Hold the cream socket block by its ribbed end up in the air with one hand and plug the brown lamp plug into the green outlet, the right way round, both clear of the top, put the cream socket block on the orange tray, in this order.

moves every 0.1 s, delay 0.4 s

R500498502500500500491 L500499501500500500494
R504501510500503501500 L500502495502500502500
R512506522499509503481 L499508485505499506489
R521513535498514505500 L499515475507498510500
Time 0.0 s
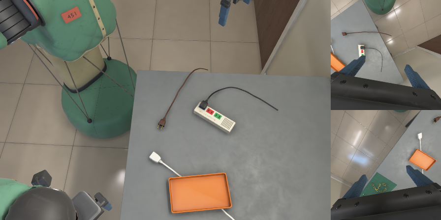C564 R458655258500600500570500572110e337620293 L553655405500600500570500572110e574619528

R527517543498517506491e532487500 L500519470509498512494
R529520549498520506500e537485501 L500524467510497513500
R530522552498521506490e541485502 L499527465511497513494
R529526552497520506500e545489501 L499531465511497513500
R528529548497519506491e547491502 L499532467510498512494
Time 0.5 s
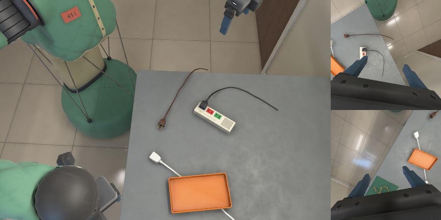C564 R464659268495600499579505561083e342619293 L552659397490599508568501573093e576619520

R527532547497519505500e549493502 L499534468509498512500
R526533547496518505490e551495503 L499535470509498512495
R526534546496518505500e554497505 L499536471509498511500
R526537546495518505491e558499507 L499538471508498511494
R526538544495517505500e559502508 L499538471508498510500
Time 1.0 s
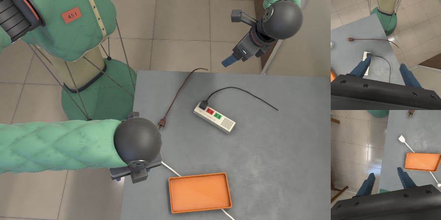C564 R480674293483598498594517528063e360611294 L552675379467591527565501576081e578624493

R525539544495517505500e560505509 L499537472508498510500
R525540544495517505500e562508511 L499538473508498510500
R524540541495516504500e560511512 L500536475507498509500
R523538539494515504500e558512514 L499533478506498508500
R520534535495513503500e553514514 L498528481506498507500
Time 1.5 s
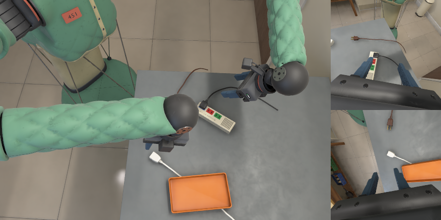C564 R494694316472596497596528495044e385608297 L552695363449576539562501579070e578637470

R516527529496510503500 L499522485505499505500
R511520521497508502500 L498517488503499504500
R506512514498505501500 L499510493
R502505507 L498504497501500501500
hold
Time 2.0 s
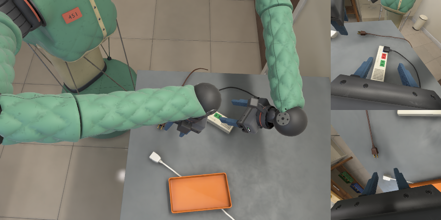C564 R507714335463593497588534467044e413610304 L552713350436562546559500581070e575652451

hold
hold
hold
hold
hold
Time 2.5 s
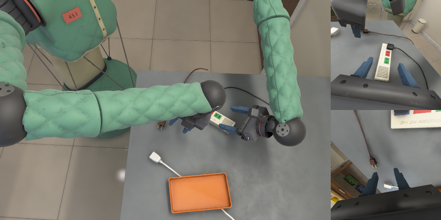C564 R509719340461592496585534461044e422612307 L551717348434559547558500581070e573657446

R498498500
R498497500 L498497501
hold
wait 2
R489504508497500493500 L496509502504500506500
R479509515494500486500 L494520504508500512500e492529479
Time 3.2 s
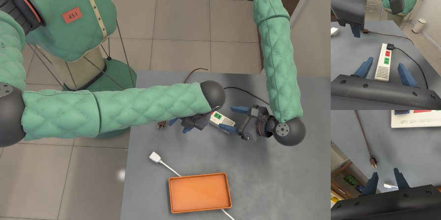C564 R509719340461592497585534461044e421612306 L551717348434559547559500581070e573657446

R472511519492500482500 L492526505508500511500
R473512519492500482500e478489496 L493521504504500506500e493522484
R478515517494499485500e487495497 L494518504502500503500
R484519512496499490500 L496513503
R492519506499500495500e502521489 L498507502
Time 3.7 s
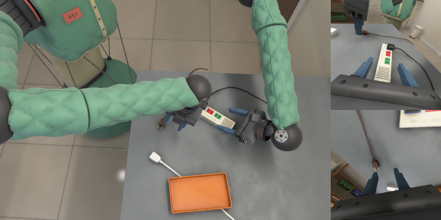C564 R505721343470595492588524460044e416610305 L550721348430550551559500581070e572662443

R497516502e502532484
R499509500e502526487
Re503514495 L498499501
R499498501499500500500
hold
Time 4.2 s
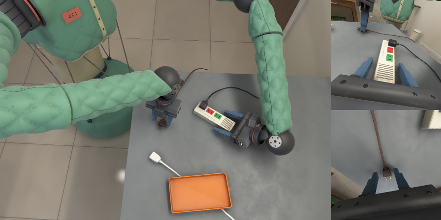C564 R496730350492598483591500459044e409608303 L548730350427543553559500581070e571667442

hold
R500499500 L500499500
hold
hold
L499498501
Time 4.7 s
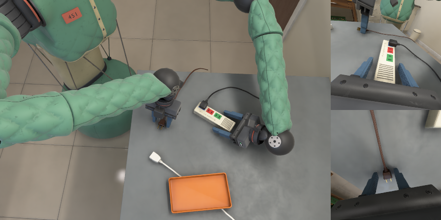C564 R496732350492598482591500459044e409613301 L548730350427544553558500581070e572667442

hold
R499499501500500500460 L499498501500500500460
R499499501500500500460 L499499501500500500460
R500499501500500500460 L499499501500500500460
L499499501500500500460
L499498501500500499490
R499498500 L499498501500500499490
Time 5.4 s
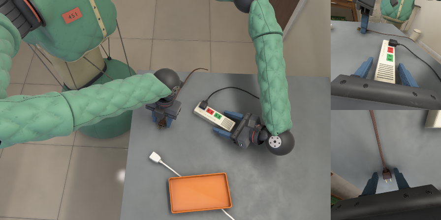C564 R496732350492598482591500459041e409613301 L548730350427544553558500581070e572667442

L499499501500500500490
hold
hold
hold
hold
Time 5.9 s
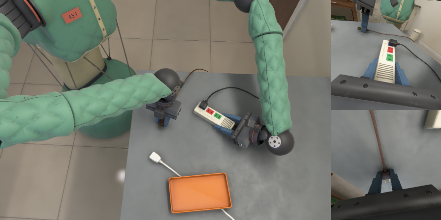C564 R496732350492598482591500459023e409613301 L548730350427544553559500581043e572667442

hold
hold
hold
hold
R499482501 L500489500
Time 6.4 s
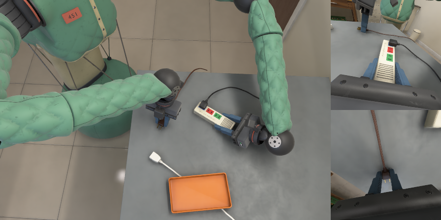C564 R496732350492598482591500459023e409613301 L548730350427543553558500581043e572668442

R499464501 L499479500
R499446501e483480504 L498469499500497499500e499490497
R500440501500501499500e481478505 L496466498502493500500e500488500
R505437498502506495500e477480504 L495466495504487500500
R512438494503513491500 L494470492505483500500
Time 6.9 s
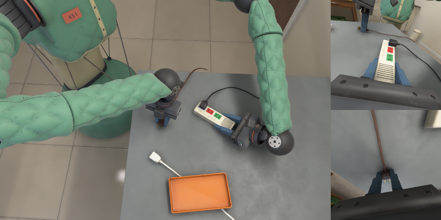C564 R496730350492598483591500459023e408612301 L548729350427543553558500581043e572667442

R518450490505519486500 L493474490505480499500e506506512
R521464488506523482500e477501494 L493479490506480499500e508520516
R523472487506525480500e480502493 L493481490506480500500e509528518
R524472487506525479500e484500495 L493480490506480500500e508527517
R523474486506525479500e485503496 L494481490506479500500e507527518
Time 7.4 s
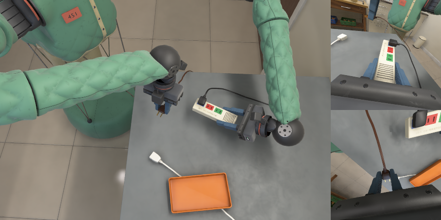C564 R498700348498599485587495451023e394599304 L546713348420542542544495589043e574658447

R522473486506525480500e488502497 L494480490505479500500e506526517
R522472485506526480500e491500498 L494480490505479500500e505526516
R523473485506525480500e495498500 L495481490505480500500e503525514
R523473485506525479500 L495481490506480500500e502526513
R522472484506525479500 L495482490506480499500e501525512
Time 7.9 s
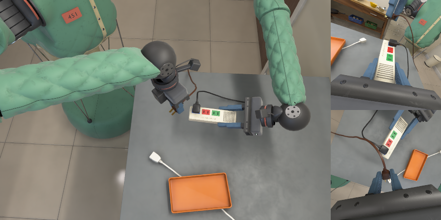C564 R510685341526596490553477418023e382598302 L543704342410541516510485598043e579667459

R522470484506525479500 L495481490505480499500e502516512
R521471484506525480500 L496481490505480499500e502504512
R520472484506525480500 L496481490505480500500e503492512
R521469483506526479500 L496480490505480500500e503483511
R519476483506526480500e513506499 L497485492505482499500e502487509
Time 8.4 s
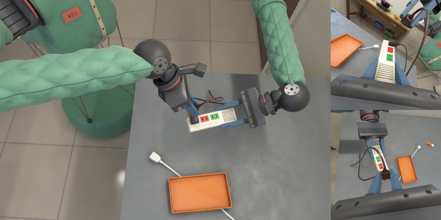C564 R522671332553583481502477403023e376594303 L540694336411543487474475593043e582678470

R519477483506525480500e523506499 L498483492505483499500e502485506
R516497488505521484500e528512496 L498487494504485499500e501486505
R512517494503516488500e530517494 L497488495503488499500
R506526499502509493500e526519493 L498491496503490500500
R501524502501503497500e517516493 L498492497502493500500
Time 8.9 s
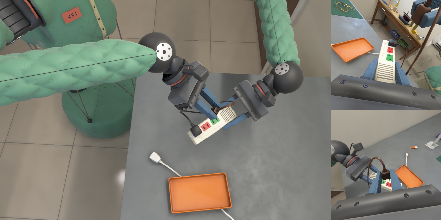C564 R533657323567564461453496412023e379592306 L538686331420546461444467576043e584673478

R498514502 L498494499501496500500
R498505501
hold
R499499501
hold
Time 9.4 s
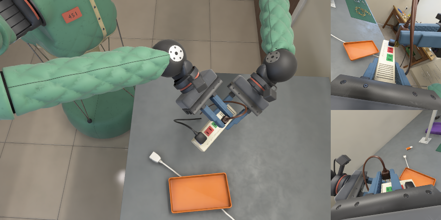C564 R539663320567554448434511426023e389598303 L538681328430550448429463560043e585664482

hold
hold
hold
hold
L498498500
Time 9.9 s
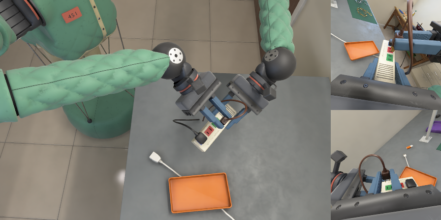C564 R539665320567554449434511426023e389599303 L538680328431550447428463559043e585664482

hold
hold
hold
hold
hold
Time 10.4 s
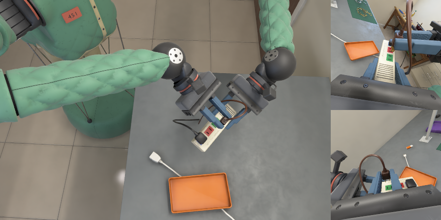C564 R538665320567554449434511426023e389599303 L538680328431550447428463559043e585664482

hold
hold
hold
hold
hold
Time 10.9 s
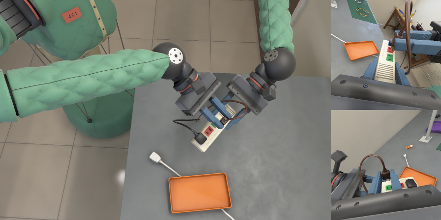C564 R538665320567554449434511426023e389599303 L537680328431550448428463559043e585664482

hold
hold
hold
hold
hold
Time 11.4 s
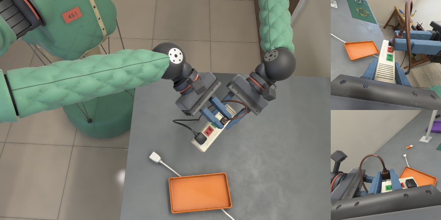C564 R538665320567554449434511426023e389599303 L537680328431550448428463559043e585664482

hold
hold
hold
hold
hold
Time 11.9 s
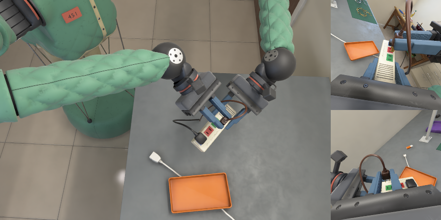C564 R538665320567554449434511426023e389599303 L537680328431550448428463559043e585664482

hold
hold
R499502501501500503500
R499505502502499507500
R498507504503499508500
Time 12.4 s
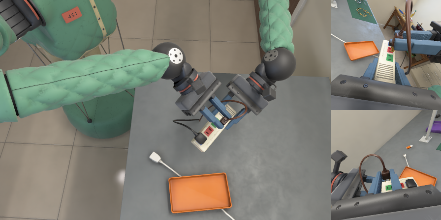C564 R538665320567554449434511426023e389599303 L537680328431550448428463559043e585664482

R497508505504499508500
R497508504503499506500e509502501
R497507503e508502501
Re507504499
R498500501
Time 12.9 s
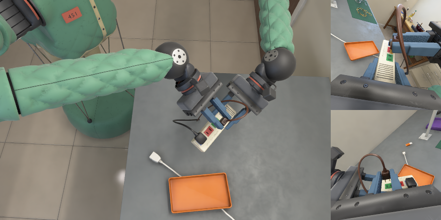C564 R538667321563560451434508425023e391598304 L538680328431550448428463559043e585664482

hold
hold
hold
hold
R498499501
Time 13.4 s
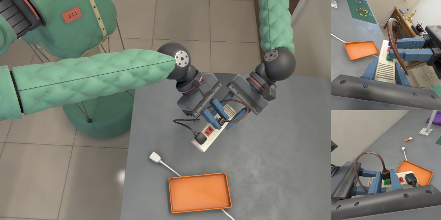C564 R538671322560565453434506425023e392597304 L538680328431550447428463559043e585664482

R498500501
R498501502
R498502502
R498502502
R497503502
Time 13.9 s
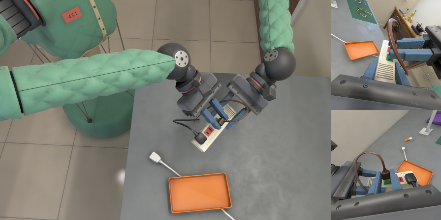C564 R538671322560565453434506425023e392597304 L538680328431550447428463559043e585664482

R497504502
hold
hold
hold
R498502502
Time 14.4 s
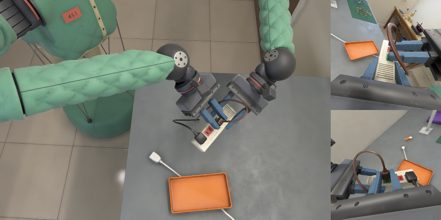C564 R537673323560564453434506425023e392598304 L537681328431550448428463559043e585664482

R498504502501500500500
R497506502
R497507503502500499500
R497506503502498498500
R497506503502496498500
R497505502501501501500e509503501
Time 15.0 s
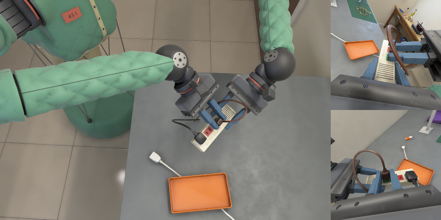C564 R537674323560564453434507425023e392599303 L537681328431551448428463559043e585664482

R497505503500507504500
R498504504501502502500
R499505504503495499500
R497505502502498500500
R496505501500505503500 L499492498498499501500
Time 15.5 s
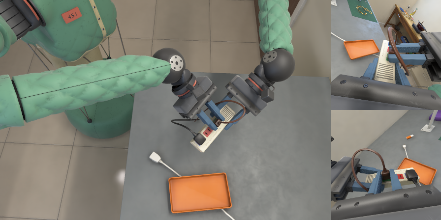C564 R536676323562563453434509425023e391601302 L537682328431552449428463559043e585663482

R498505503501501501500
R499505504503495499500e497511493 L501492499
R497505502502498500500e504506498
R497504502500505503500 L499493499
R498504503501501502500
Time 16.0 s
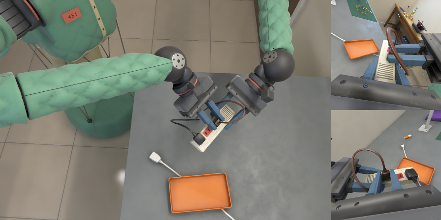C564 R536676324560564451432508427023e393600303 L537682328431552449428464559043e585663482

R499504503503495499500 L501493500
R497504502502499500500
R497504501500506503500 L499493498
R498504502500504503500
R499504503501498500500 L501493499
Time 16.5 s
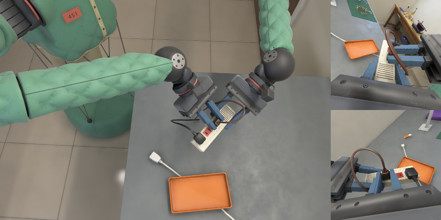C564 R536677324561564453433510426023e393600303 L537682328431552449428464559043e585663482

L500493499
R497504503
hold
L500493499
Re505503499
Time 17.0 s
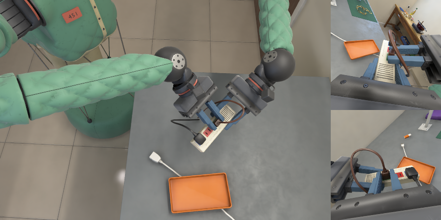C564 R536677324560563452432510427023e392601302 L537682328432552449428464559043e585664482

hold
R499502501
R499499500501498502500
R500497499
R499496499500499502500
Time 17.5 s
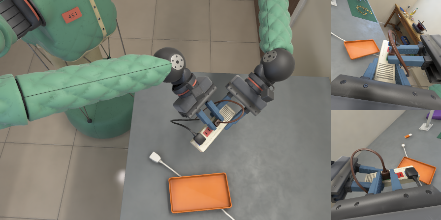C564 R536677324561563452433510427023e392601302 L537682328432552449428464559043e585664482

R499496499
R499497499
R499498499
R499498499
R499498499
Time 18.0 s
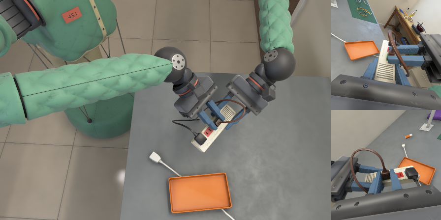C564 R536676324561564453434509426023e392600303 L537680328431550448428463559043e585664482

hold
hold
hold
hold
hold
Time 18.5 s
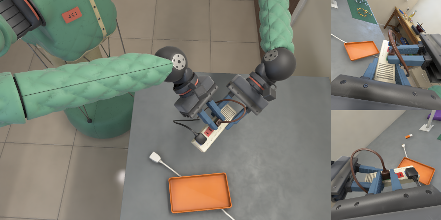C564 R536675324561565454434509426023e392600303 L538680327431550447428463559043e585664482

hold
hold
hold
hold
hold
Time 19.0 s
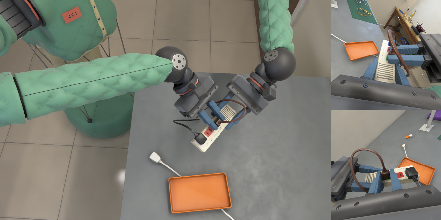C564 R536675324561565454434509426023e392600303 L538680327431550447428463559043e585664482

hold
R499498499500500500510
R499498499500500500507
hold
hold
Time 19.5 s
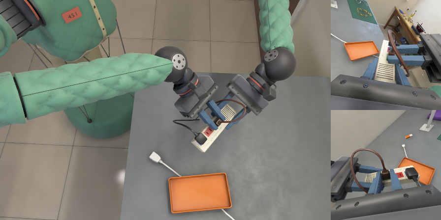C564 R536675324561565454434509426023e392600303 L538680327431550447428463559043e585664482

hold
R498498500
R498498499
hold
R498497500
R491486505e498496502
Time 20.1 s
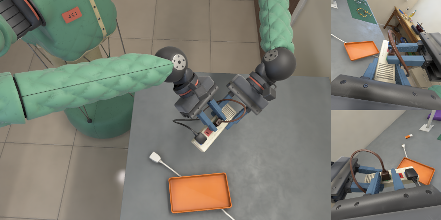C564 R536675323561565454434509426030e392600303 L538680328431550447428463559043e585664482

R483473510e488489504
R473460510e476486504
R467456506e468487503 L498498500
R466456497e463491501 L496503493497506499500
R469462489e465497499 L493510485493513499500
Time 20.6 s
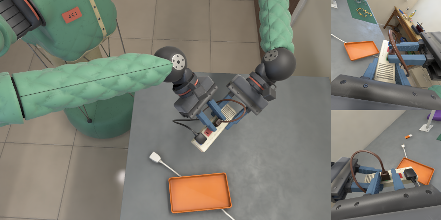C564 R535674323560565454434509426030e390599303 L538681328431550448428463559043e585664482

R474471486e470501498 L491518477490519499500
R481479488e479502498 L491520474488523498500
R489487494 L490521472487526497500
R495494499 L489521472487526497500
R498497502 L489524470486526497500e472522432
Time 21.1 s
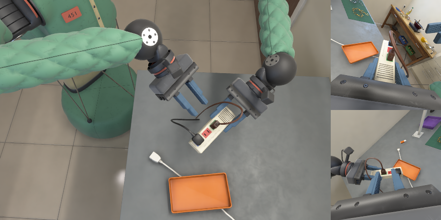C564 R520653325561564453434509426030e371592305 L536682325427549452433467567043e584668477

L490527466486526497500
L494530461489520498500
L496534457493515498500
L500532459496508499500
L501528466
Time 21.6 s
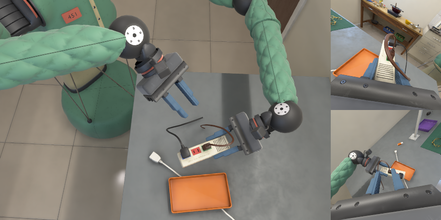C564 R515647321561565454434509426030e363591305 L531695310413544478470488595043e574682449

R500498503 L502525479
L501521490
L501513497
Le489500486
hold
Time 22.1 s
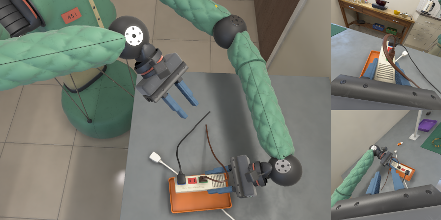C564 R515648321561565454434509426030e364591306 L530712289410543494493500600043e554688418

L500497501
hold
hold
hold
hold
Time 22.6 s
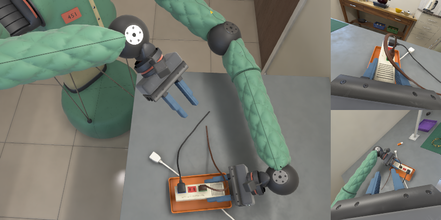C564 R515647321561565454434509426030e364591306 L530718286410544493493500600043e551689414

hold
R501498503
R501498504
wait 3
L501507503
L503515505
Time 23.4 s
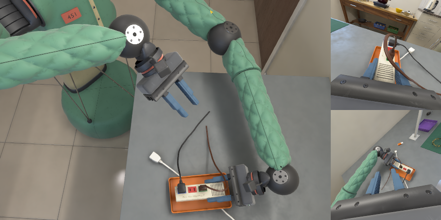C564 R515647322561565454434509426030e364591306 L530718286410544493492500600043e551689414

L503518505
L502514504
L500510503
L499507502
hold
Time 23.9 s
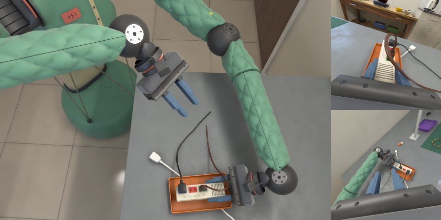C564 R515647322561565454434509426030e364591306 L531723287410544493492500600043e550691414

hold
L500498502
hold
hold
L500499502
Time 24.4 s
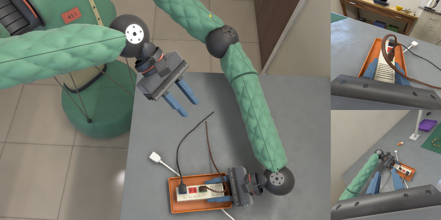C564 R515647322561565454434509426030e364591306 L531728287410544493492500600043e550694414

L500500502500500500516
hold
hold
hold
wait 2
L500497502
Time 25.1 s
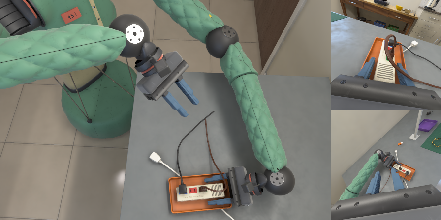C564 R515647322561565454434509426030e364591306 L532728287410544493492500600059e550695414

L508492502
L517485503
L526476505
L531470506
L532468506
L530468506
L524472506
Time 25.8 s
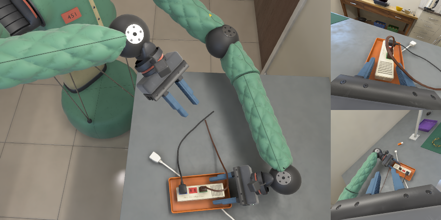C564 R515647322561565454434509426030e364591306 L536724287410544493492500600059e549693414

L517479506
L507488505
hold
L498498504
L498498504
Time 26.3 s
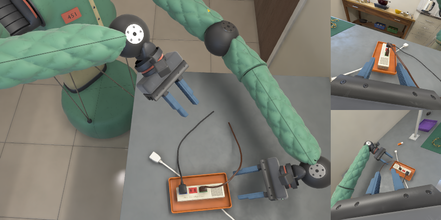C564 R515647322561565454434509426030e364591306 L552710289410544493492500600059e546683408

hold
hold
hold
hold
hold
L499498505
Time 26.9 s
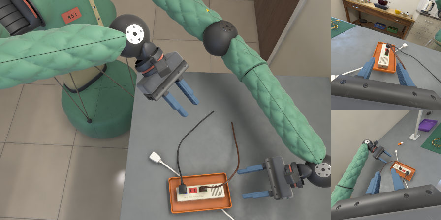C564 R515647322561565454434509426030e364591306 L554708289410544493492500600059e545680406

hold
hold
hold
hold
hold
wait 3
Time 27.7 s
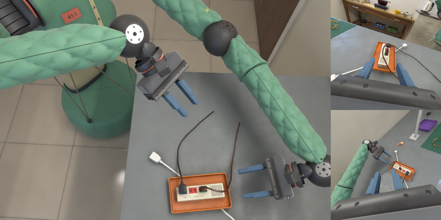C564 R515647322561565454434509426030e364591306 L554708289410544493492500600059e545680406

hold
hold
hold
hold
hold
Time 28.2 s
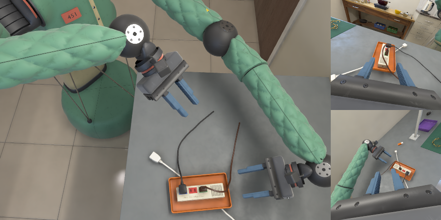C564 R515647322561565454434509426030e364591306 L554708289410544493492500600059e545680406

hold
hold
hold
hold
hold
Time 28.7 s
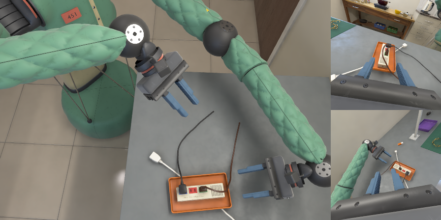C564 R515647322561565454434509426030e364591306 L554708289410544493492500600059e545680406

done
